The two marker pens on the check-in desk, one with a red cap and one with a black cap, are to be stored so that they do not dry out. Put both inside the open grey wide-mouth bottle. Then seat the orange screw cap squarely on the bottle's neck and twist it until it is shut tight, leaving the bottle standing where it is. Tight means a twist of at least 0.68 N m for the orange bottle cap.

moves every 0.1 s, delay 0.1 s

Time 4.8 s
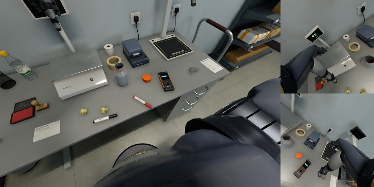C557 R538533373500600500457500590096t515488623i521606624m504606625r487607622l472604602e605504298 L429542352500600500543500410096t515512623i521394624m504394625r487393622l472396602e394528271

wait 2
Ri501500500r500489501l500498501
Ri502500500m501500500r500458494l502476507
Rm502500500r502437467l506446496
Rm502500500r503449447l507439468
Ri501500500r502476456l505461455
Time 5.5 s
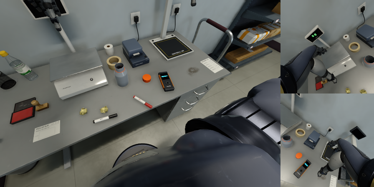C557 R538533373500600500457500590096t515488623i523605624m505606625r488563614l474577609e605504297 L429542352500600500543500410096t515512623i521394624m504394625r487393622l472396602e394528271

Rl501489465
Rr500500496l500501483
Rr500500498
Rr500501496l501500497e498495497
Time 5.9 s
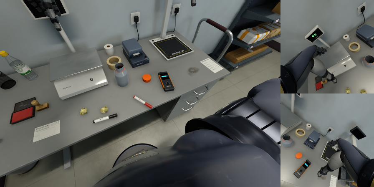C557 R538533373500600500457500590096t515488623i524605624m506606625r490539570l478539563e605504297 L429542352500600500543500410096t515512623i521394624m504394625r487393622l472396602e394528271

Rr500500498e495488492
Rr500500498e493484488
Rr500500499e491482487
R501501499500499500500t500504501i500493501m500496500e493485488
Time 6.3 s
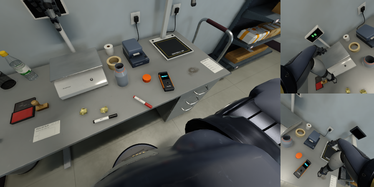C557 R538533373500600500457500590096t515488623i524605624m506606625r490540567l479539560e603499294 L429542352500600500543500410096t515512623i521394624m504394625r487393622l472396602e394529271

R505510496499495500500t500512501i500485501m500488500e504500494
R511520492499490500500i500486501m500488500e517518499
R516529490499485500500t500513500i500489500m500488500
R519534488498482500500t500512500i500489500m500488500
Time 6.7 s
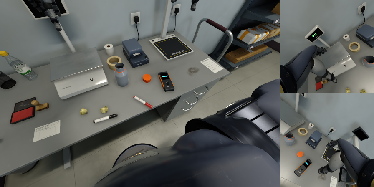C557 R541537372500600499450501587081t515498624i524592626m506596625r490540567l479539560e606499292 L429542352500600500543500410096t515512623i521394624m504394625r487393622l472396602e395528271

R519536487498481500500t500513500i500489500m500488500
R519535487498481500500t500513500i500489500m500488500
R519535487498481500500t500512500i500490500m500488500
R518536487498481500500t500509500i500495500m500495500e517552503
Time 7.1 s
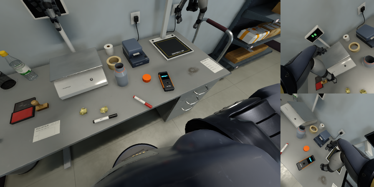C557 R549552366500600497428503570053t515512624i524579626m506582625r490540567l479539560e617519293 L429542352500600500543500410096t515512623i521394624m504394625r487393622l472396602e394528271

R514535487498481500500t500502500i500497500m500495500e511544502
R508534486498481500500t500502500i500499500m500497500e506529500
R500532486498481499500t500503499i500496499m500496499r500501499l500500499
R493531487498481499500t500502500i500499500m500498500l500500499
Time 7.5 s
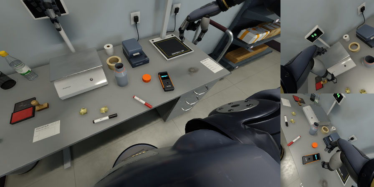C557 R554568360501600495411503546039t515520624i524573626m506574625r490540567l479539560e623538293 L429542352500600500543500410096t515512623i521394624m504394625r487393622l472396602e394528271

R485530488498481500500t500504499i500497499m500498499
R479528489498482500500t500499500i500501500m500500501l500500501
R474527489498482500500i500501500m500501500
R470527489498481500500t500498501
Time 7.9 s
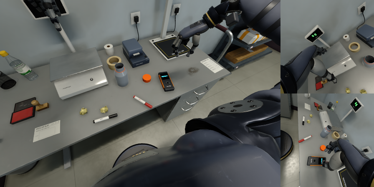C557 R549581355503600493402504519033t515523624i524570625m506571625r490541566l479539559e622547298 L429542352500600500543500410096t515512623i521394624m504394625r487393622l472396602e395528271

R468526489498481500500
R467525488498481500500
R467525488498481500500
R468526489499481500500
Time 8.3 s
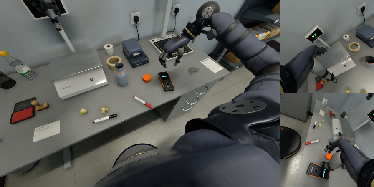C557 R535593350505599491401504490036t515521625i524572625m506573625r490541566l478539560e612569310 L429542352500600500543500410096t515512623i521394624m504394625r487393622l472396602e395528271

R468526489499481500500
R468526489498482500500
R468526489498482501500
R468526488498481501500
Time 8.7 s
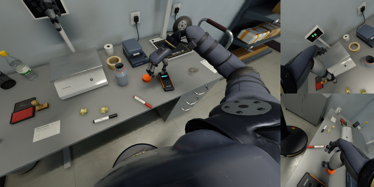C557 R521604345508599490408504462036t515521625i524572625m506573625r490541566l478539560e598581318 L429542352500600500543500410096t515512623i521394624m504394625r487393622l472396602e395528271

R468525488498481500500
R468525489499481500500
R467526489499481500500
R468526489498482500500
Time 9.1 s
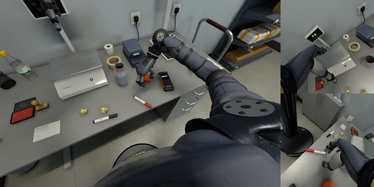C557 R507615340511599490422502437036t515521625i524572625m506573625r490541566l478539560e582590324 L429542352500600500543500410096t515512623i521394624m504394625r487393622l472396602e395528271

R471527490499484501500
R476528491499486501500
R486525494499491500500
R494520498
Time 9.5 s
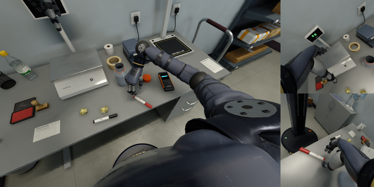C557 R495628336513599491441500420036t515521625i524572625m506573625r490541566l478539560e567596326 L429542352500600500543500410096t515512623i521394624m504394625r487393622l472396602e395528271

R499512499
R500504499501500501500
hold
R500499500500500500500
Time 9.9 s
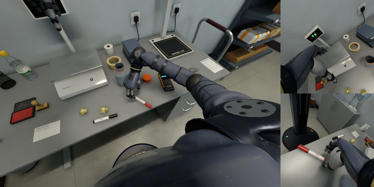C557 R493633335513599491443500418036t515521625i524572625m506573625r490541566l478539560e565598325 L429542352500600500543500410096t515512623i521394624m504394625r487393622l472396602e394528271

hold
R500501500
R501507500
R501514500t500505500i500496500m500496500
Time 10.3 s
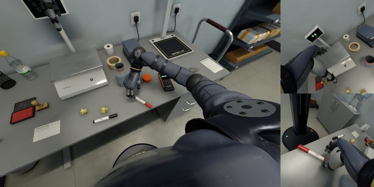C557 R493633335513599491443500418036t515521625i524572625m506573625r490541566l478539560e566598325 L429542352500600500543500410096t515512623i521394624m504394625r487393622l472396602e395528271

R501517500t500506500
R501517500t500506500i500495500m500496500
R501516500t500505500i500495500m500496500
R500513500t500505500i500495500m500496500
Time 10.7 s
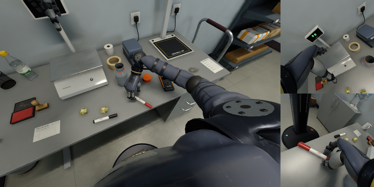C557 R494640335513599491443500418027t515526625i524568625m506569625r490541566l478539560e566600324 L429542352500600500543500410096t515512623i521394624m504394625r487393622l472396602e395528271

R500507500t500505500i500495500m500496500
Rt500505500i500495500m500496500
Rt500505500i500495500m500496500
Rt499500500i500499500m500496500
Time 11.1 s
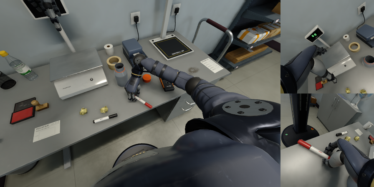C557 R494644335513599491443500418016t515532625i524562625m506564625r490541566l478539560e566601323 L429542352500600500543500410096t515512623i521394624m504394625r487393622l472396602e395528271

Rm500495500
Rt500506498i499497499m500499499
Rt502516495i499493498m500496498r500500498l501500498
Rt502524492i498489497m500493497r500500497l501500497
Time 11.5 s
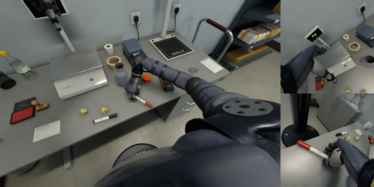C557 R494644335513599491443500418014t515532625i524561625m506561625r490541566l478539560e566601323 L429542352500600500543500410096t515512623i521394624m504394625r487393622l472396602e395528271

R500497500t503524491i498488496m500490496
R500485501500500501500i498487495m499490495r500500497l501500497
R498472503501499503500m499489495r500500497
R495463509504499507500l501500498
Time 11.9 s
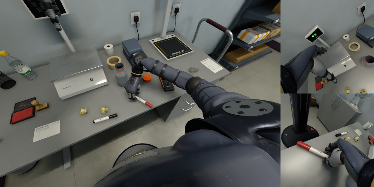C557 R494641335512599491443500418010t515535624i524560626m506561625r490540563l479539557e566600323 L429542352500600500543500410096t515512623i521394624m504394625r487393622l472396602e395528271

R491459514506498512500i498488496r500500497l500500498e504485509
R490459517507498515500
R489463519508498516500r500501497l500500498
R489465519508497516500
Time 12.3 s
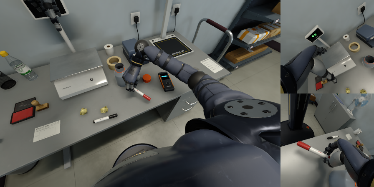C557 R490624341496600499445498416010t515535624i524560626m506561625r490540559l479539554e568595327 L429542352500600500543500410096t515512623i521394624m504394625r487393622l472396602e395529271

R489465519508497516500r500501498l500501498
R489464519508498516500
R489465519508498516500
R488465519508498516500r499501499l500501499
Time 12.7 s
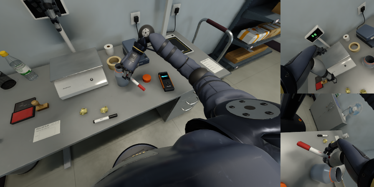C557 R484609350472595511449495414000t516542622i523556624m506557623r490541557l479540552e567591329 L429543352500600500543500410096t515512623i521394624m504394625r487393622l472396602e395529271

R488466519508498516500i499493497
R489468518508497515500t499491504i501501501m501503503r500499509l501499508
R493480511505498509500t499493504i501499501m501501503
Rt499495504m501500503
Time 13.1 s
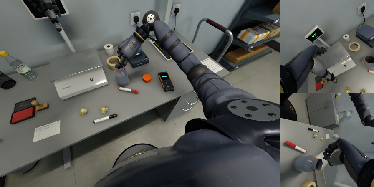C557 R478593359450584520454494411000t516546621i524554624m506554622r490541558l478540553e565589331 L429543352500600500543500410096t515512623i521394624m504394625r487393622l472396602e394529271

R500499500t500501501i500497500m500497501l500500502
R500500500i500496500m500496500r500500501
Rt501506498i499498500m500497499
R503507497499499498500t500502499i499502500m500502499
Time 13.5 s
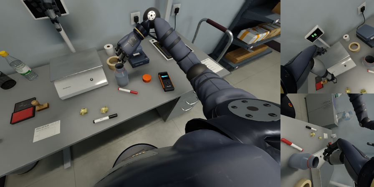C557 R477592360448583521455494411000t515542624i524552625m506553625r490540566l479539559e564588331 L429543352500600500543500410096t515512623i521394624m504394625r487393622l472396602e394529271

R507517493498497494500t500491500i500510500m500511500
R510528488498495490500t500481501i502516501m500514500
R513536485497494487500t500480500i500516500m500517500
R515539484497493486500i499512500m500511500
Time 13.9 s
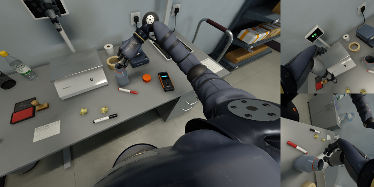C557 R480599357454587517458496409011t515535624i524560625m507561625r490540566l479539559e565590330 L429543352500600500543500410096t515512623i521394624m504394625r487393622l472396602e394529271

R515539484497493486500t500494500
R515540484496494486500
R514539484496494486500
R512537487497494489500
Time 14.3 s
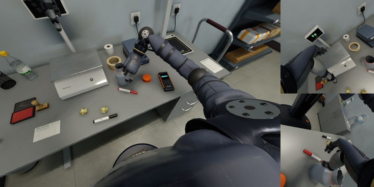C557 R488616350472596509467499406036t515521624i523572625m507572625r490540566l479539559e567593328 L429543352500600500543500410096t515512623i521394624m504394625r487393622l472396602e394529271

R508533491498496492500
R505526494499498495500
R502520497
R501512499
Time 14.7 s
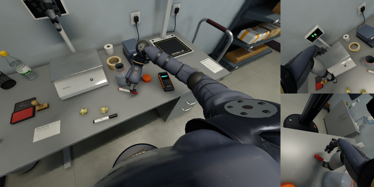C557 R492631345484599504473500404036t515521625i523572625m507572625r490540566l479539559e566596326 L429543352500600500543500410096t515512623i521394624m504394625r487393622l472396602e395529271

R500504500
hold
hold
R500507500
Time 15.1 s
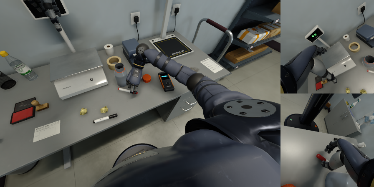C557 R492634345485599504473500404036t515521625i523572625m507572625r490540566l479539559e566597325 L429543352500600500543500410096t515512623i521394624m504394625r487393622l472396602e394529271

R500514500500499499500t500506500i500496500m500497501
R500518499t500507500i500495500m500496501
R500517500i500495500m500495500
R500515500t500506500i500495500m500494500
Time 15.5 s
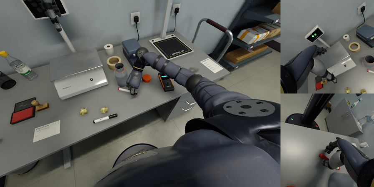C557 R492640345485599504473500404027t515527625i523569625m507569626r490540566l479539559e566599325 L429543352500600500543500410096t515512623i521394624m504394625r487393622l472396602e395529271

R500513500t500505500i500495500m500494500
Rt500505500i500495500m500494500
R500502500t500505500i500495500m500494500
Rt500503500i500494500m500497500
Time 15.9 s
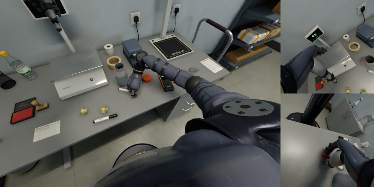C557 R492644345485599504474500404016t515532625i523563626m507563626r490540566l479539559e565600324 L429542352500600500543500410096t515512623i521394624m504394625r487393622l472396602e394529271

Rt500500499i500494499m500499499
Rt500508498i500497499m499496498
Rt501517494i499494497m499492496r500500497l500500498
Rt503526491i498491496m499489495
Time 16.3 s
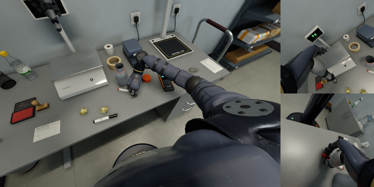C557 R492644345485599504473500404014t515532625i524561626m506561626r490540566l479539559e565600324 L429543352500600500543500410096t515512623i521394624m504394625r487393622l472396602e394529271

Ri498489496m500488494r500500497l501500497
R500498500m500488495r500500497
R500486500r500500497l501501498
R501470499499501500500r500500497l500500498
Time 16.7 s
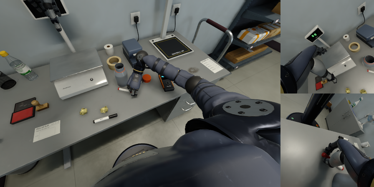C557 R492643345486599504473500404012t515534624i523561625m507561625r490540562l479539556e565600324 L429543352500600500543500410096t515512623i521394624m504394625r487393622l472396602e394529271

R503456497497502499500r500500497l500500498e506485509
R504449495496504499500e509476514
R505447495495505498500r500501497l500501498e512469516
R506447494494505498500e510469514
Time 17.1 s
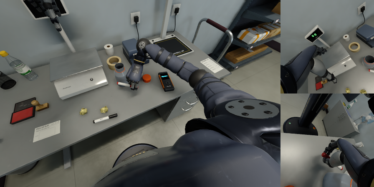C557 R493624343487599501469497405012t515534624i523561625m507561625r490540559l479540554e568593328 L429542352500600500543500410096t515512623i521394624m504394625r487393622l472396602e395529271

R507447494493505498500e507474511
R507447494493505498500r499501499l500501498e507472510
R506447495493506497500e505474509
R505447496492507497500e501477508
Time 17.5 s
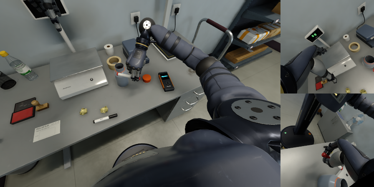C557 R497601341490599492462489408012t515534624i523561625m507561625r490541557l478541552e572581333 L429543352500600500543500410096t515512623i521394624m504394625r487393622l472396602e394529271

R503450498490509497500r500501499e498481507
R500453501488510496500
R497463504487511495500
R495475507486512495500
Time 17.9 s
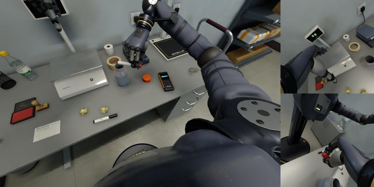C557 R497579340493597478449478417012t515534624i523561625m507561625r490542556l478541551e571572336 L429543352500600500543500410096t515512623i521394624m504394625r487393622l472396602e394529271

R493486510486512495500
R492493511487512495500
R491498512487512495500
R490501513487512495500
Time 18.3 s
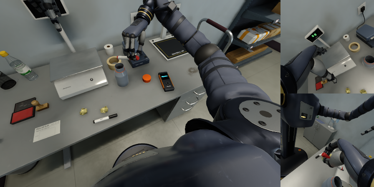C557 R495573343495591459432467434012t515534624i523561625m507561625r490542556l478541551e567570338 L429543352500600500543500410096t515512623i521394624m504394625r487393622l472396602e394529271

R490502513487512495500
R490502513487512496500
R490502513487512496500
R490502512487512495500
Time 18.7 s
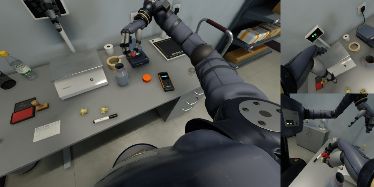C557 R490574349492582443420461455012t515534624i523561625m507561625r490542556l478541551e564571338 L429543352500600500543500410096t515512623i521394624m504394625r487393622l472396602e394529271

R490502512487512495500
R491501512487512495500
R491501512487512495500
R491502512487512495500
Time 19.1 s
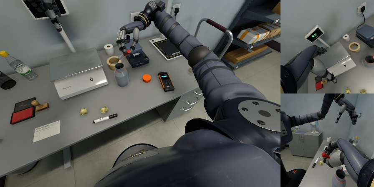C557 R486574354487569429411461479012t515534624i523561625m507561625r490542556l478541551e562572338 L429543352500600500543500410096t515512623i521394624m504394625r487393622l472396602e395529271

R491502512487512496500
R491502512487512496500
R491502512487512495500
R491502512487512495500
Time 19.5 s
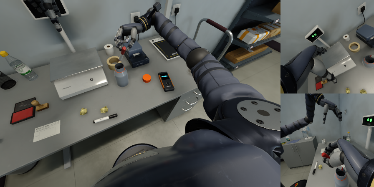C557 R481574359477555420406465503012t515534624i523561625m507561625r490542556l478541551e561574338 L429543352500600500543500410096t515512623i521394624m504394625r487393622l472396602e394529271

R491502511487512495500
R492502511487513495500
R492501511487513495500
R492501511487512495500
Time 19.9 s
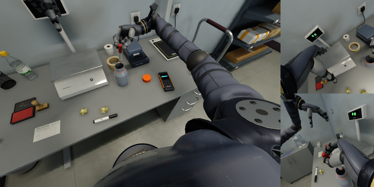C557 R477575364465541415407476527012t515534624i523561625m507561625r490542556l478541551e562576337 L429543352500600500543500410096t515512623i521394624m504394625r487393622l472396602e395529271

R491502511487512495500
R491502511487512496500
R492501510487511496500
R493501509488511496500e508500499
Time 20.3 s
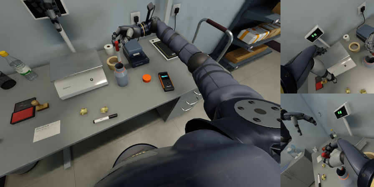C557 R473575369453526416412489546012t515534624i523561625m507561625r490542556l478541551e563578336 L429543352500600500543500410096t515512623i521394624m504394625r487393622l472396602e395529271

R494501507491509496500
R496501504494506498500
hold
hold
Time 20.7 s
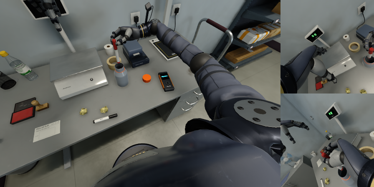C557 R470575371444518419418500557012t515534624i523561625m507561625r490542556l478541551e566578336 L429542352500600500543500410096t515512623i521394624m504394625r487393622l472396602e394529271

R500499500
hold
R500502500
R500513500500500499500
R500525500
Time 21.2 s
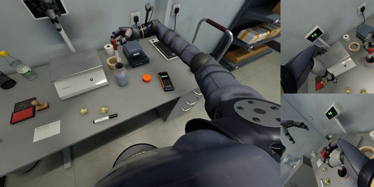C557 R470576372444519419418499557012t515534624i523561625m507561625r490542556l478541551e566579335 L429542352500600500543500410096t515512623i521394624m504394625r487393622l472396602e395529271

R499535500
R499541501
R500542501
R500539500t502518494i499492497m499491496e492511496
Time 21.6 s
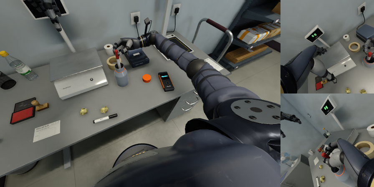C557 R470592372444519419418500557012t515534624i523561625m507561625r490542556l478541551e563584333 L429542352500600500543500410096t515512623i521394624m504394625r487393622l472396602e394529271

R500531500t501506498i500497499m500497499
R500521500t500499500i500501500m500501500
R500511499t500498500i500502500m500502500
Rt500497500i500503500m500503500
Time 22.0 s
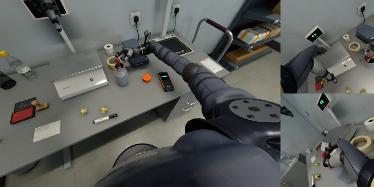C557 R470604372444519419418500557015t515532625i524562625m507562626r490542556l478541551e560589332 L429543352500600500543500410096t515512623i521394624m504394625r487393622l472396602e394529271

Rt500496500i500504500m500504500
Rt500493500i500506500m500505500r500500503l500500503
Rt500495500i500503500r500499504l500499503
Rm499502500r500498507l501498506
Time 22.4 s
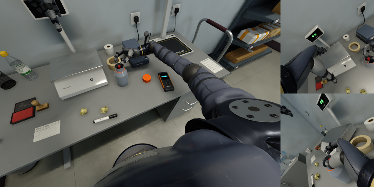C557 R470604372444519419418500557026t515527625i524568625m507567626r490542558l478541552e560589332 L429543352500600500543500410096t515512623i521394624m504394625r487393622l472396602e394529271

Rr500500504l500499504
Rr500500504l500500503
Rr500500502l500500502
R500498500501500499500t500497500i500504500m500503500r500500502
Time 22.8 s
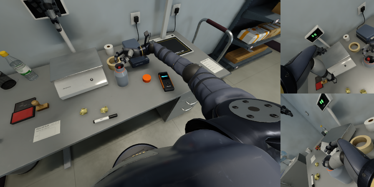C557 R470604372444519419418500557028t515525625i524568625m506568626r490541563l478540557e560589332 L429543352500600500543500410096t515512623i521394624m504394625r487393622l472396602e394529271

R498490497502501497500t500496500m500504500r500500502
R497482493504502494500i500504500r500499501l501500501
R495487488507504490500r500499501
R493496484510506487500
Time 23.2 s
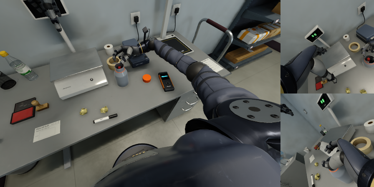C557 R469599370444526421419503558035t515522625i524572625m506572626r490541565l479540559e564587332 L429543352500600500543500410096t515512623i521394624m504394625r487393622l472396602e394529271

R492502482511506486500
R492502482511506486500
R491502482511506486500l500499501e516476504
R491502481511506485500e511474506
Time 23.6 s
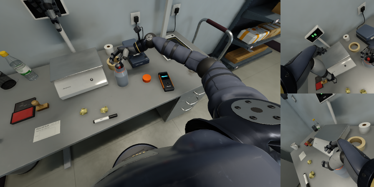C557 R465601363446550433426509567036t515521625i524572625m506572626r490540566l479540559e574581332 L429543352500600500543500410096t515512623i521394624m504394625r487393622l472396602e394529271

R490503480511506485500e504475507
R490504479511506485500
R489506476511506485500
R488508473511506485500
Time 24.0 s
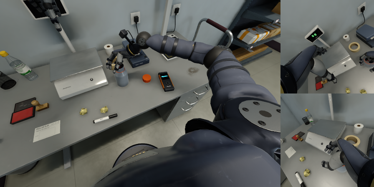C557 R461603354454571447435513575036t515521625i524572625m506572626r490540566l479539560e576570335 L429543352500600500543500410096t515512623i521394624m504394625r487393622l472396602e394529271

R486509470511506485500
R486511468511506485500
R485513465511506486500
R484514462512506486500
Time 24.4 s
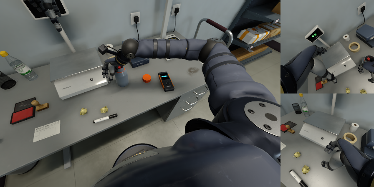C557 R456609341468588464445514582036t515521625i524572625m506572626r490540566l479539560e568565339 L429543352500600500543500410096t515512623i521394624m504394625r487393622l472396602e394529271

R482516459512506485500
R482517458511507485500
R482518456511507485500e433501497
R481519455511506485500e427499490
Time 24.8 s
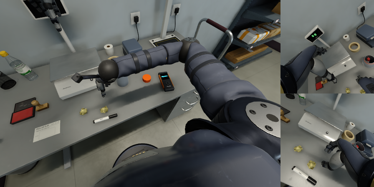C557 R449616324485597482456510589036t515521625i524572625m506572626r490540566l479539560e547565341 L429543352500600500543500410096t515512623i521394624m504394625r487393622l472396602e395529271

R481519455511505485500
R482520456511506485500
R484522460510506487500
R487523466508504489500e453526466
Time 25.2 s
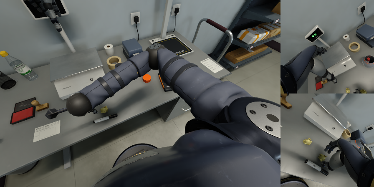C557 R442625306506600499466503594036t515521625i524572625m506572626r490540566l479539560e515567333 L429543352500600500543500410096t515512623i521394624m504394625r487393622l472396602e395529271

R492522479505502493500e476532474
R497520491502501497500e493528484
R500512498e500516493
hold
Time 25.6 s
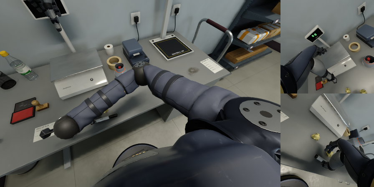C557 R439634298515599505469500595036t515521625i524572625m506572626r490540566l479539560e503578322 L429543352500600500543500410096t515512623i521394624m504394625r487393622l472396602e395529271

R500500500500500500500
hold
R500501500
R500507499e502510497
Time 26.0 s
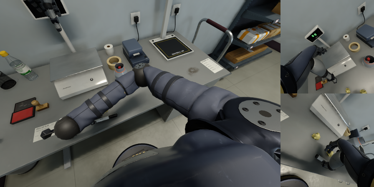C557 R439634298515599505469500595036t515521625i524572625m506572626r490540566l479539560e503580322 L429543352500600500543500410096t515512623i521394624m504394625r487393622l472396602e395529271

R500514499t500505500i500496500m500495500e505519494
R500517499t500506500i500495500m500494500e506523492
R500517499i500495500m500494500e507522491
R500515499t500505500i500495500m500494500e506519492
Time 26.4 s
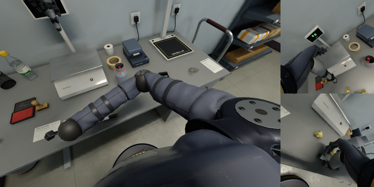C557 R439640298515599505469500595027t515526625i524569625m506568626r490540566l479539560e504586320 L429542352500600500543500410096t515512623i521394624m504394625r487393622l472396602e395529271

R500512499t500505500i500495500m500494500e504514494
R500507500t500505500i500495500m500494500
R500502500t500505500i500495500m500494499
Rt500505500i500495500m500494499
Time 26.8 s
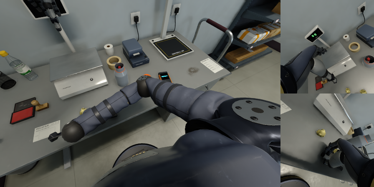C557 R439644298515599505469500595016t515531625i524563625m506561626r490540566l479539560e506592317 L429542352500600500543500410096t515512623i521394624m504394625r487393622l472396602e395529271

Rt500500499i500495500m500499499
Rt500500499
Rt501511497i499496499m500495498r500500499l500501499
Rt502521494i498493497m499491496r500500497l501500497
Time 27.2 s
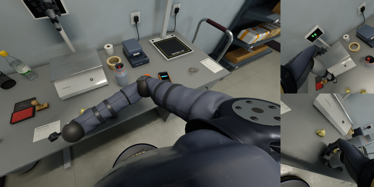C557 R439644298515599505469499595015t515530625i524560626m506560625r490540566l479539560e506592317 L429542352500600500543500410096t515512623i521394624m504394625r487393622l472396602e395528271

Rt502527491i498490496m499488495
R501499500t502524491i498489495r500500497l501500497
R501486502499500501500r500500497l501500497
R503472506498499502500
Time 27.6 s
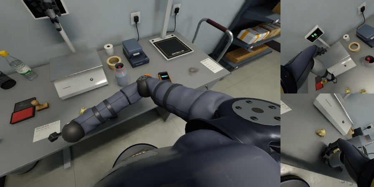C557 R439643298515599505469500595011t515534624i524560625m506559625r490540562l479539556e506592317 L429542352500600500543500410096t515512623i521394624m504394625r487393622l472396602e395528271

R507463515494496506500m500488494r500500497l500500498
R512461525491494509500r500500497l500500498
R516463531489493511500e548484532
R517466533488493512500r500501498l500501498
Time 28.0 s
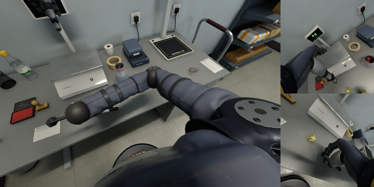C557 R443628305505600496463506593011t515534624i524560625m507559625r490540559l479539554e515587326 L429542352500600500543500410096t515512623i521394624m504394625r487393622l472396602e395529271

R516467533488492512500
R515467533488492512500
R515467533488493512500r499501499l500501499
R516468533488493512500
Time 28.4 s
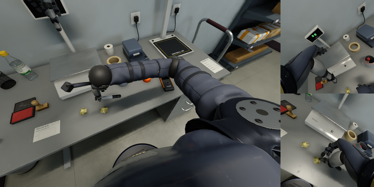C557 R449613319488597477450514586011t515534624i524560625m507559625r490541558l479540552e539582335 L429542352500600500543500410096t515512623i521394624m504394625r487393622l472396602e395529271

R516469533488492512500
R516469533488492513500m498487494r500501499l500501499e541490500
R515468532488492513500
R515468532488493512500
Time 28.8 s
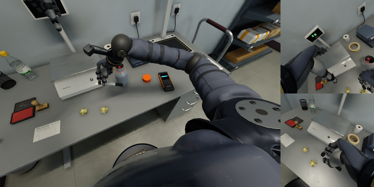C557 R455599333475587459438518576011t515534624i524560625m506559625r490542556l478541551e558579337 L429543352500600500543500410096t515512623i521394624m504394625r487393622l472396602e394529271

R515470532488493512500
R514472532488492512500
R513474530488492512500
R512477528488492512500
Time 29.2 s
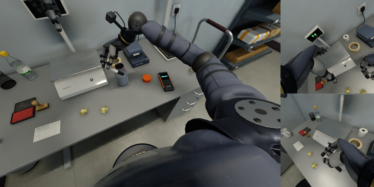C557 R461585346466573441426519565011t515534624i523560625m505558625r490542556l478542551e567577336 L429543352500600500543500410096t515512623i521394624m504394625r487393622l472396602e394529271

R511482525488492513500
R510486523488492512500
R510490521488492512500
R508492519488493512500
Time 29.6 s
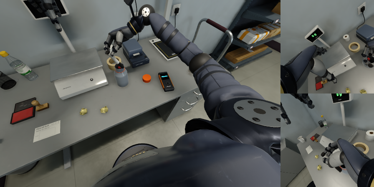C557 R466577356462554425416514552011t515534624i523560625m505558625r490542556l478542551e565579336 L429543352500600500543500410096t515512623i521394624m504394625r487393622l472396602e394529271

R507497518488493512500
R506500516489492512500
R505502513489492511500t501523491r500501500
R504503512489493510500
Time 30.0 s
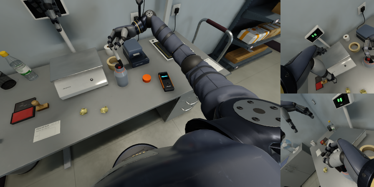C557 R469575363464532413409506540011t515534624i523560625m505558625r490542556l478542551e557581336 L429543352500600500543500410096t515512623i521394624m504394625r487393622l472396602e394529271

R503502509492495508500
R502502505495497506500
hold
R501500500
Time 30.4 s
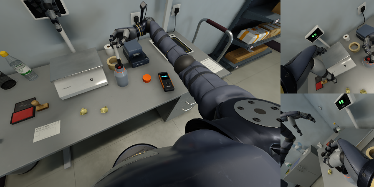C557 R470576367467519408406500534011t515534624i523560625m505558625r490543556l478542551e549581336 L429543352500600500543500410096t515512623i521394624m504394625r487393622l472396602e394529271

R501499500500499500500
R500500500
hold
hold
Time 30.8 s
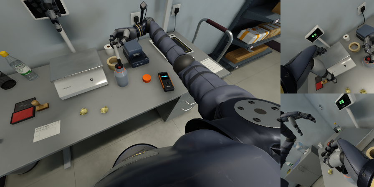C557 R471576367467518407406500533011t515534624i523560625m505558625r490543556l478542551e548581336 L429543352500600500543500410096t515512623i521394624m504394625r487393622l472396602e394529271

hold
R500509501502500503500
R500520502503500506500t500522492i498489497
R499533502502500505500
R500541501
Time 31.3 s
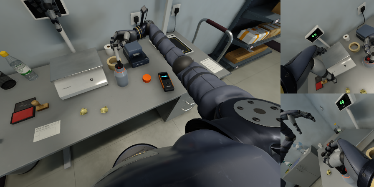C557 R470580367467519408406495533011t515534624i523560625m505558625r490543556l478542551e547583336 L429543352500600500543500410096t515512623i521394624m504394625r487393622l472396602e394529271

R500544499
R500542499t500517494i499492497m500491495
R500534500t500506498i500497499m500497498
R500523500t500499500i500501500m500501500
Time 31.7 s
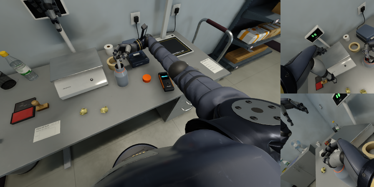C557 R470598367466519408406493533011t514533625i523560626m505558625r490543556l478542551e542587333 L429543352500600500543500410096t515512623i521394624m504394625r487393622l472396602e394529271

R500511499t500498500i500503500m500502500
Rt500497500i500504500m500503500
R501500500t500497500i500504500m500504500
Rt501494500i500506500m500508500r500499502l500499504
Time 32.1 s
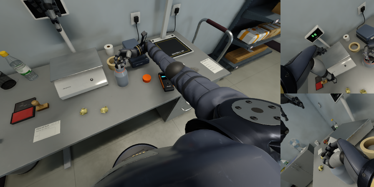C557 R470605367466519408406493533016t514530625i523562626m505561625r490543556l478542551e540587333 L429543352500600500543500410096t515512623i521394624m504394625r487393622l472396602e394529271

Rt501496500m501506500r500498506l500499503
Rm501504500r500499504l501498506
Rr500499503l500500503
Ri501500500r500500502l500500503
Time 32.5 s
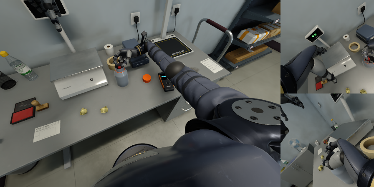C557 R471605367466519408406493533027t515525625i523568626m506568625r490541561l478540554e540587333 L429543352500600500543500410096t515512623i521394624m504394625r487393622l472396602e394529271

Rl500500502
R501498500501500500500t500497500i500503500m500504500r500500502 L500501500
R506490501503500499500t500488500i500512500m500512500r500500502 L503508500503499496500
R513484502506499499500t500480500i500520500m500520500r500500502l501500501 L505517499505498492500
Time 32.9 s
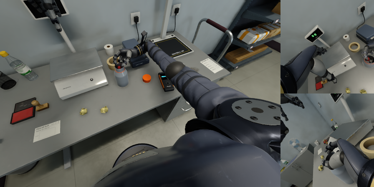C557 R471604367466520408406493533029t515525625i524569626m506569625r490541563l478540558e540587333 L429543352500600500543500410096t515512623i521394624m504394625r487393622l472396602e394529271

R523489504511497499500t500481500i500519500m500518500r500500502e521492506 L507525499507498488500
R531499506516495498500 L509530500509498486500
R534505507518495498500r500499501l500499501 L509532500510497485500
R533506506518495498500 L510532500510497485500
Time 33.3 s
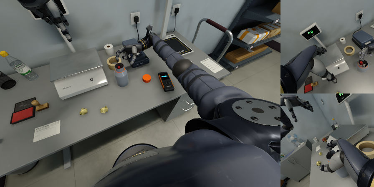C557 R480601369471535411404490528070t515504625i524590626m506589625r490541565l479540559e549585335 L432553352516598511546502411096t515512623i521394624m504394625r487393622l472396602e388539268

R530507504517495498500 L510532500510497485500
R526508503517495498500 L509533500509497485500
R521509502518495497500 L509533500509497485500e490535484
R517510502518495497500 L510533500510497485500e492534483
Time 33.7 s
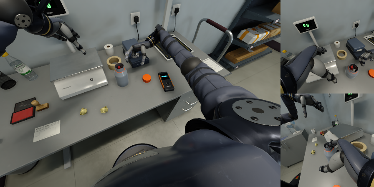C557 R493605372478558422402487518073t515503625i524591626m506590625r490540566l479539560e558583335 L437567353536590526551504414096t515512623i521394624m504394625r487393622l472396602e382556262

R513511501517494498500 L510534499510497485500
R510511500517494498500 L510533499510498485500
R510512499518495498500 L510534500510498485500
R510512500518496498500 L510534500509497485500
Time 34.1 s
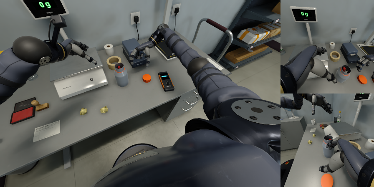C557 R500610373487578439401488506073t515503625i524591626m506590625r490540566l479539560e565583334 L442580353554574540555505417096t515512623i521394624m504394625r487393622l472396602e380571255

R510513500517495498500 L511534500509497485500
R510513500517495498500 L511533500510497485500
R510513499518495498500 L511534500510497485500e516543480
R510512499518495498500e522499492 L511534501510497485500e521543480
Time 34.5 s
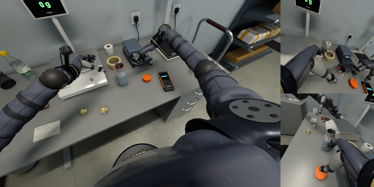C557 R505617374493592461401491496073t515503625i524591626m506590625r490540566l479539560e573584331 L447594354566554551559504420096t515512623i521394624m504394625r487393622l472396602e383590246

R510513499517495498500 L511534501510497485500e528545479
R510514499517495498500 L512535501509497486500e535546479
R509517499516496498500 L513533504507497488500e538540484
R508519499514497498500 L515529507506498491500e538532492
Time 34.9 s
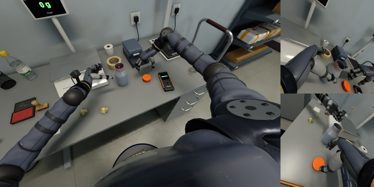C557 R509623374498599486401496486073t515503625i524591626m506590625r490540566l479539560e582585327 L453609355574531560563501422096t515512623i521394624m504394625r487393622l472396602e395609237

R505520500508498499500 L514523509e530522499
R502519500503499500500 L511516508501499498500e521513503
R500511500501499500500 L506508505e511505503
hold
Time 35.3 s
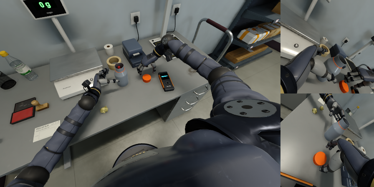C557 R511631375500600500402500482073t515503625i524591626m506590625r490540566l479539560e586587324 L459618358575521563564500423096t515512623i521394624m504394625r487393622l472396602e407619236

hold
R500500500
R500502500 L501500501
R500512500 L508504507
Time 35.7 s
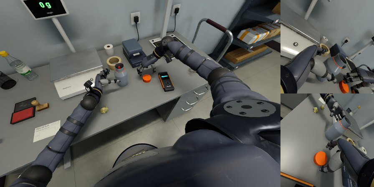C557 R512632375500600500402500482073t515503625i524591626m506590625r490540566l479539560e586587324 L459619358575521563565500424096t515512623i521394624m504394625r487393622l472396602e408619236

R500522500t500503500i500497500m500496500 L515508513t500496501i500504501m500504500r500504500l500503502
R501525501i500496500m500495500 L520512517m500505500r500505500
R501521501t500504500m500495500 L521512518i500506501m500505500r500505500l500503502
R500512500t500503500i500496500m500495500 L518510515t500493500i500506500m500505500r500505500l500504502
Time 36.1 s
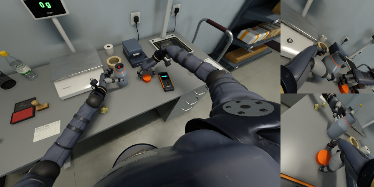C557 R512640375500600500402500482068t515505625i524589626m506587625r490540566l479539560e585590323 L465622363575521563565500424096t515509624i521398625m504397625r488397622l472398604e415621240

R500503499500500501500t500503500i500496500m500495500 L513508511t500494500i500505500m500505500r500505500
Rt500503500i500496500m500495500 L507505506t500495500i500504500m500505500r500505500l500503501
Rt500503500i500496500m500495500 Lt500495500i500505500m500505500r500505500l500501501
Rt500504500i500496500m500495500 Lt500494500i500499500m500505500r500505500
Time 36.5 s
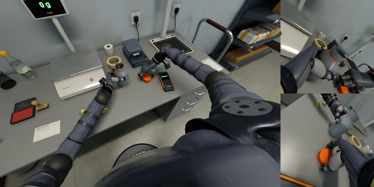C557 R512643375500600500402500482060t515508625i524584626m506581625r490540566l479539560e585591322 L471626369575521563565500424084t515502624i521404625m504403625r488403622l472402606e423622245

Ri500495500m500495500 Lt500494500i500498500m500505500r500505500l501506503
Rt500499500i500495500m500501500 Lt500499500m500501500r500505500l500501500
Ri500495500 Lt500485501i500509501m500504500r500502500l500506502
Rt500508500i500497500m500496499 Lt501469499i500518501m500508500r500504500
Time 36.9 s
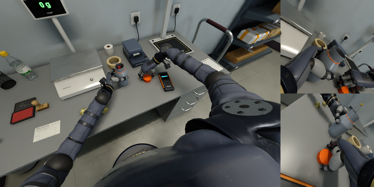C557 R512643375500600500402500482055t515508625i524579626m506579626r490540566l479539560e585591322 L471626369575521563565500424079t515500624i521404625m504406625r488407621l472406607e423622245

Rt501525497i499491498m500488497r500501498l500501498 Lt502457494i499523500m500511499r500506500
Rt503539492i498484497m500482495r500500497l501500497 Li499520500m500512499
Rt503540490i498481496m500482494r500500497l501501497 Li499520499m500512499r500507501l501502501
R499497500t504540490i498479496m500479494r500500497l501501497
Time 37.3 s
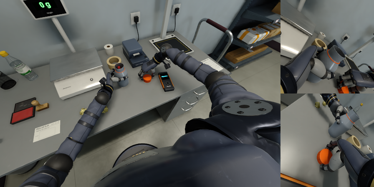C557 R512643375500600500402500482052t515511625i524578625m506577625r490540564l479539558e585591322 L471626368575521563565500424074t516496625i521408626m504407625r487407621l472408608e423622245

R498485500500499500500r500500497 Li500521500
R496470499500497500500r500500497l500500498 Lt500460493r501506500l501504501
R489459498500491500500t503540489m499480494r500500497l500500498
R482455497500485500500
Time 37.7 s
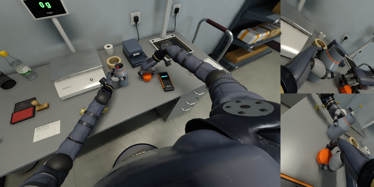C557 R511637375500600500402500480051t515511625i524578625m506577625r490540560l479540555e585589323 L471626368574521563565500424074t517496625i521407625m504407625r487407622l472408608e423622245

R478455496500482499500r500501497l500501498 Lt499460494l500502501
R478457496500481499500
R478462496500481500500
R479468496499482500500r499501499l500501499
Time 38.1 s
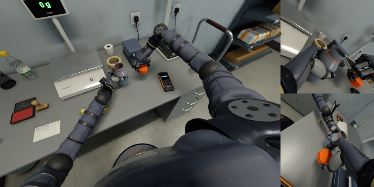C557 R503617373500600501410500456051t515511625i524578626m506577625r490541557l479541552e575583331 L471626368575521563565500424074t517496624i521408625m504407625r488407621l472408608e423622245

R480475496499482500500
R480481497500481500500
R481487497500481500500r500502499l500500499
R481492496500481499500e471486507
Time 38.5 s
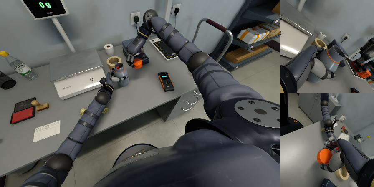C557 R494606372500600500426500433051t515511625i524578626m506577625r490542556l478542551e561577337 L471626369574521563565500424074t517496624i521408625m504407625r488407621l472408608e423622245

R482494496500481499500e474481507
R482495497500482500500e473481506
R482495497500482500500e473480504 Lt498460494m501512499r501507500l501502501
R482495497500481500500e471478503
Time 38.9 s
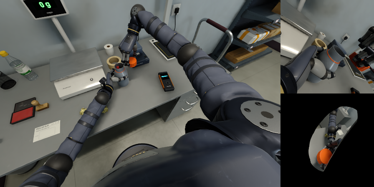C557 R486603370500600500448500414051t515511625i524578626m506577625r490543556l478542551e549570340 L471626369574521563565500424074t517496624i521408625m504407625r488407621l472408608e423622245

R482495497500481500500e470479500
R482495497500482500500e467480499
R482495497500482500500e466481496
R482496496501481500500e466481494
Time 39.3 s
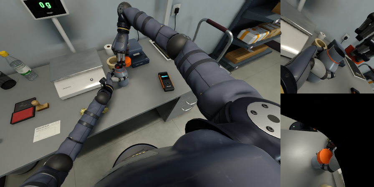C557 R478601369500600500474500403051t515511625i524578626m506577625r490543556l478542551e535561340 L471626368574521563565500424074t516497624i521408625m504407625r488407621l472409608e423622245

R483496496500482500500e464476492
R485497497500485500500e465476489 Le500499500
R490504499501490500500e475489492
R495511500501494500500e485500495
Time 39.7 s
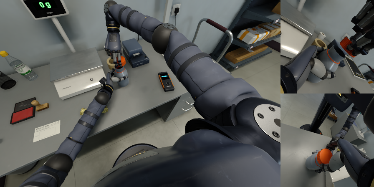C557 R471599367500600500500500400051t515511625i524578626m506577625r490543556l478542551e520551337 L471626368575521563565500424074t516497624i521408625m504407625r488407621l472409608e423622245

R499510500 Lt497460494
hold
hold
hold
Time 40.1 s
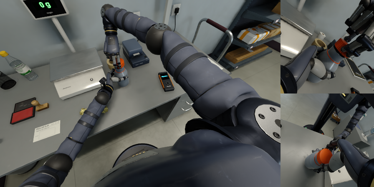C557 R469602367500600500506500400051t515511625i524578626m506577625r490543556l478542551e516551336 L471626368575521563565500424074t516497624i521408625m504407625r488407621l473409608e423622245

R500501500
R499502499
R498503499
R499504500
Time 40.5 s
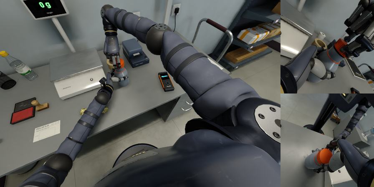C557 R469603367500600501506501400051t515511625i524578626m506577625r490543556l478542551e516552336 L471626368575521563565500424074t516497624i521408625m504407625r488407621l472409608e423622245

R500506500
R500506500
R500506500
R500506500
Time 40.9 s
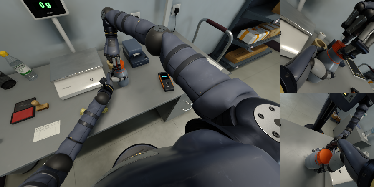C557 R469605367500600500506500400051t515511625i524578626m506577625r490543556l478542551e516553335 L471626368575521563565500424074t516497624i521408625m504407625r488407621l472409608e423622245

R500505500
R500505500
R500505500
R500506500
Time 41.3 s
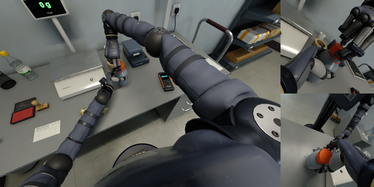C557 R469608367500600501506500400051t515511625i524578626m506577625r490543556l478542551e516554335 L471626369575521563565500424074t516497624i521408625m504407625r488407621l472409608e423622245

R500506500
R500505500 Ll500501500
R500505500
hold
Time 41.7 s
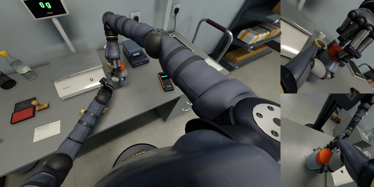C557 R469609367500600500506500400051t515511624i524578626m506577625r490543556l478542551e515555335 L471626369574521563565500424074t515497624i521408625m504407625r488407621l473408608e423622245

R500500501 L500500501500500500500
hold
hold
hold
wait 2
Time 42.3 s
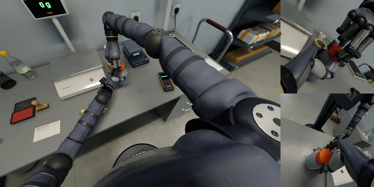C557 R469609367500600500506500400051t515511624i524578626m506577625r490543556l478542551e515555335 L471626369574521563565500424074t515497624i521408626m504407625r488407621l472408608e423622245

R500501500500504500500
R499501500500516500500
R499501501500529500500
R500501501500539500500
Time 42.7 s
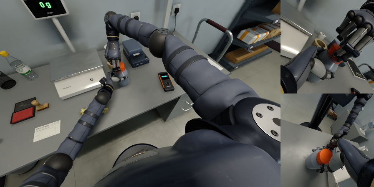C557 R469609367501600500490501401051t515511624i524578626m506577625r490543556l478542551e519556337 L471626369574521563565500424074t515497624i521408626m504407625r488407621l472409608e423622245

R501501501500545501500
R500501501500547501500
R500501501500548501500 Lt499459494l500500501
R500501501500548501500
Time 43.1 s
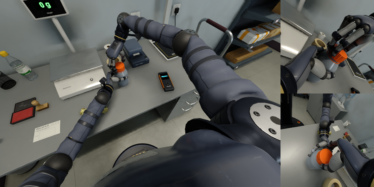C557 R468609367501600500431501428051t515511624i524578626m506577625r490543556l478542551e542559342 L471626369574521563565500424074t515497624i521408626m504407625r488407621l472408608e422622245

R501501501500548501500
R501501501500547500500
R500501501500547500500
R500502500501547500500
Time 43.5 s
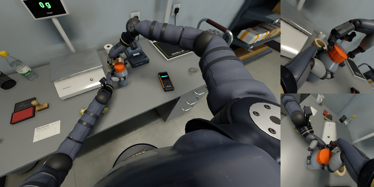C557 R469609368501600500400501490051t514511624i524578626m506577625r490543556l478542551e562558341 L471626369575521563565500424074t515497624i521408625m504407625r488407621l472407608e422622245

R501501500501547500500
R501501500500547500500
R500502500500547500500
R500502500500547500500
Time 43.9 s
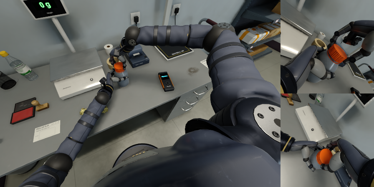C557 R469609368500600499418501557051t514511624i524578626m506577625r490543556l478542551e568553340 L471626369575521563565500424074t515497624i521408626m504407625r488407621l472407608e423622245

R500501500500548500500
R500501500500548499500 Lt501460494l500500501
R500502499500548499500
R500502499500548498500t506540489i498479495
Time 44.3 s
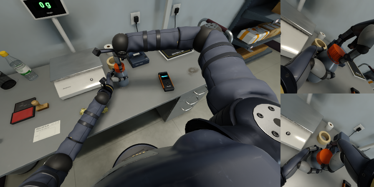C557 R469609368499600500475500597051t514511624i524578626m506577625r490543556l478542551e559554342 L471626369574521563565500424074t515497624i521408626m504407625r488407621l472407608e423622245

R500501499500547498500 L500500500
R500502499500547499500
R500502499499547499500
R500501498499547499500
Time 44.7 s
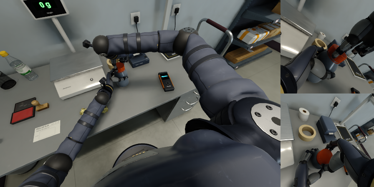C557 R469610368499600501544500590051t514511624i524578625m506577625r490543556l478542551e542557342 L471626369574521563565500424074t515497624i521408625m504407625r488407621l472408608e423622245

R500502498499547499500
R500502498499546499500
R499501498499544499500
R499500498499540500500
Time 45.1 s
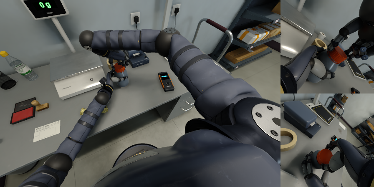C557 R470610368500600501591499542051t513511624i524578625m506577625r490543556l478542551e525556339 L471626369575521563565500424074t515497624i521408626m504407625r488407621l472408608e422622245

R499500498499535500500t509540489m500479493
R499501498499531500500t514540490m499478493
R499501498499525501500
R499501499500519501500t521540490i495481496m497477493 Lt503459494m500511500r500507501
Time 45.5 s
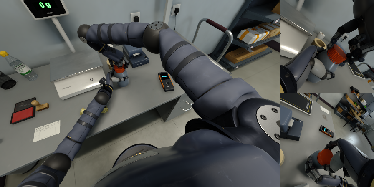C557 R470610367501600501600499494050t505512623i526576625m508578625r490543556l478542551e514549335 L471626368576521562563500423073t514497624i522409626m505408625r488407621l472407608e422621245

hold
R499501499499505501500t524540489i495481496
Lt505460494i498518500r500505500
Rt525541489
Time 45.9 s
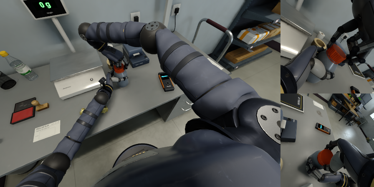C557 R469610367500600500599500484050t506512624i525576625m508578625r490543556l478542551e511549333 L471626368576521562563500422072t514496624i522410626m504409626r488408622l472406608e421621246

R501501500500505500500e497495498
R501500500500511500500e494494496
R501501501500517500500t522542488 Li498519500m500508499r500506500l500502501
R502501501500518500500e492503496
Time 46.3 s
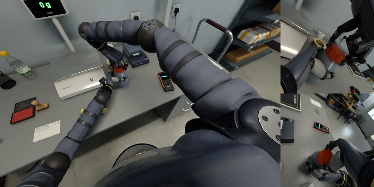C557 R469610367500600500597500476050t508511624i525576625m507577625r490543556l478542551e510547333 L471626369576521561563501422069t515494624i522410626m504411626r488409622l472405607e421621246

R502501500500515500500
Lt505463495l500501500
hold
hold
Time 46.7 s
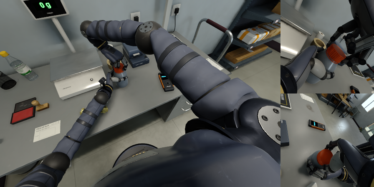C557 R469610367500600500593500464050t507511624i525576625m507577625r490543556l478542551e508548331 L471626369576521561562501422069t515494624i522410626m504411626r487409622l472404607e420621246

R500500500500500500500i495480495 Lr501505500l499503501
hold
hold
hold
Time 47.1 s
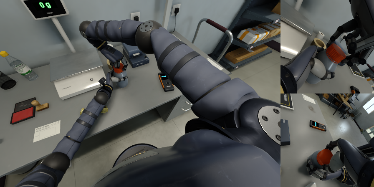C557 R469610367501600500594500467050t508511624i524576625m507577625r490543556l478542551e508548331 L471626368576521561562501422069t516495624i522410626m504411626r488410622l472405607e421621246

R500500500500500500500
hold
hold
Li498518500l500503501
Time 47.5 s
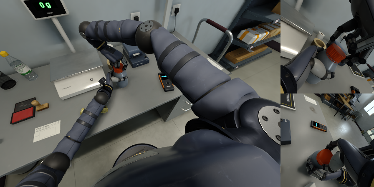C557 R469610367501600500595499470051t510511624i523576625m507577625r490543556l478542551e508547331 L471626368576521561563501422069t516495624i522410626m504411626r488410622l472406607e421621246

Rt516535493i497484497m498483495 Lt502469497i498515500m500505499r500504500l500502501
R502501501t508513499i499494499m499493498 Lt501488500i499506500m500502499r500501500l500501500
Rt500499500i500501500m500501500 Lt500501500i500499500m500499500r500499500l500499500
R502501501t501498500i500502500m501502500 Lt500502500i500498500m500498500r500498500l500498499
Rt502498500i500504500m501504500 Lt500503500i500497501m500497501r500497500l499496498
Rt502498500i500505500m500504500 Lt500503500i500497501m500496500r500496500l499496498
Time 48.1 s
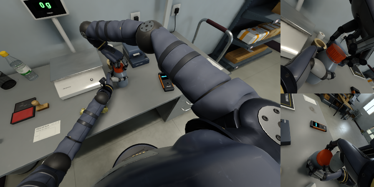C557 R469610367501600500595499469055t507508624i524577625m507578625r490543556l478542551e508548332 L471626369575521562564501423074t517497624i522408625m504409626r488409622l472405607e422621246

Rt505493500i500511500m500511500r500499502l500499501 Lt499512500i499493501m500490500r500489500l500493497
Rt506492500i500511500m499511500r500498506l501498505 Lt499517497i499488497m500486499r500490500l500492496
R499498500t505496500r500498504l501498504 Lt499514497r500491499l500495497
R500486500500497501500t502500500r500498507l501499506 Lt499504499i500495499r500495499
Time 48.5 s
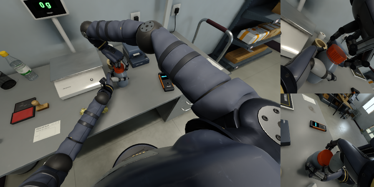C557 R470610367501600500594499467071t512502624i524588625m507588625r490542558l478541552e509548332 L471626369574521563565500424095t516509624i521399625m504399626r487399622l472398603e423622245

R500471499500492501500t501502500e505472501 L499500499t499499501
R500458499500489500500r500499505l500500504e503462497 L491497491i500501501r500498500
R500453499500489499500r500500502e501461493 L480492482t500498501
R500461499500491500500e502468494 L470486474
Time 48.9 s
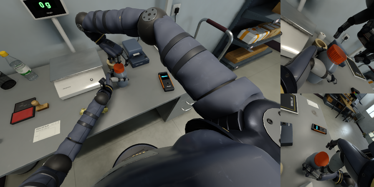C557 R469599367500600500597500477074t515502624i524591625m506591625r490540565l479539558e510538331 L469625367574521563565500424096t515513623i521394624m504394625r487394621l472396602e421622243

R500473500500493500500e501478495 L465481471
R500486500e500489496 L466478471
R500496500 L469477474
L476481480
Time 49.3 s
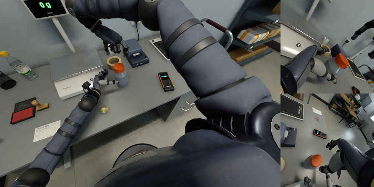C557 R470586367500600500599500487074t515502624i524591625m506591625r490540566l478539559e511527329 L455618355574521564565500424096t515513623i521394624m504394625r487393622l472396602e405618233

R500500500500499500500 L484486487
L492493493
R501500500500500500500
hold
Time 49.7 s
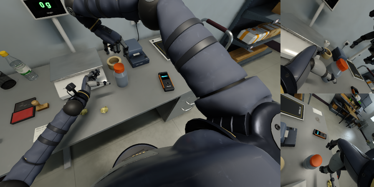C557 R470586367500600500599500488074t515502624i524591625m506591625r490540566l478539559e511527329 L448612349574521563565500424096t515512623i521394624m504394625r487393622l472396602e396614227

hold
hold
R500500500
hold
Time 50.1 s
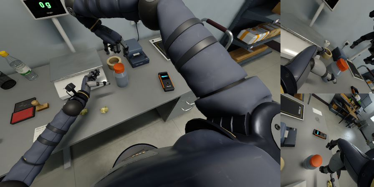C557 R470586367500600500599500487074t515502624i524591625m506591625r490540566l478539559e511527329 L448612349574521563565500424096t515512623i521394624m504394625r487393622l472396602e396614227

hold
hold
hold
hold
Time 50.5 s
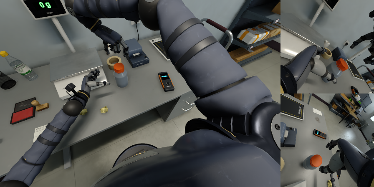C557 R470586367500600500599500487074t515502624i524591625m506591625r490540566l478540559e511527329 L448612349574521563565500424096t515512623i521394624m504394625r487393622l472396602e396614227

done
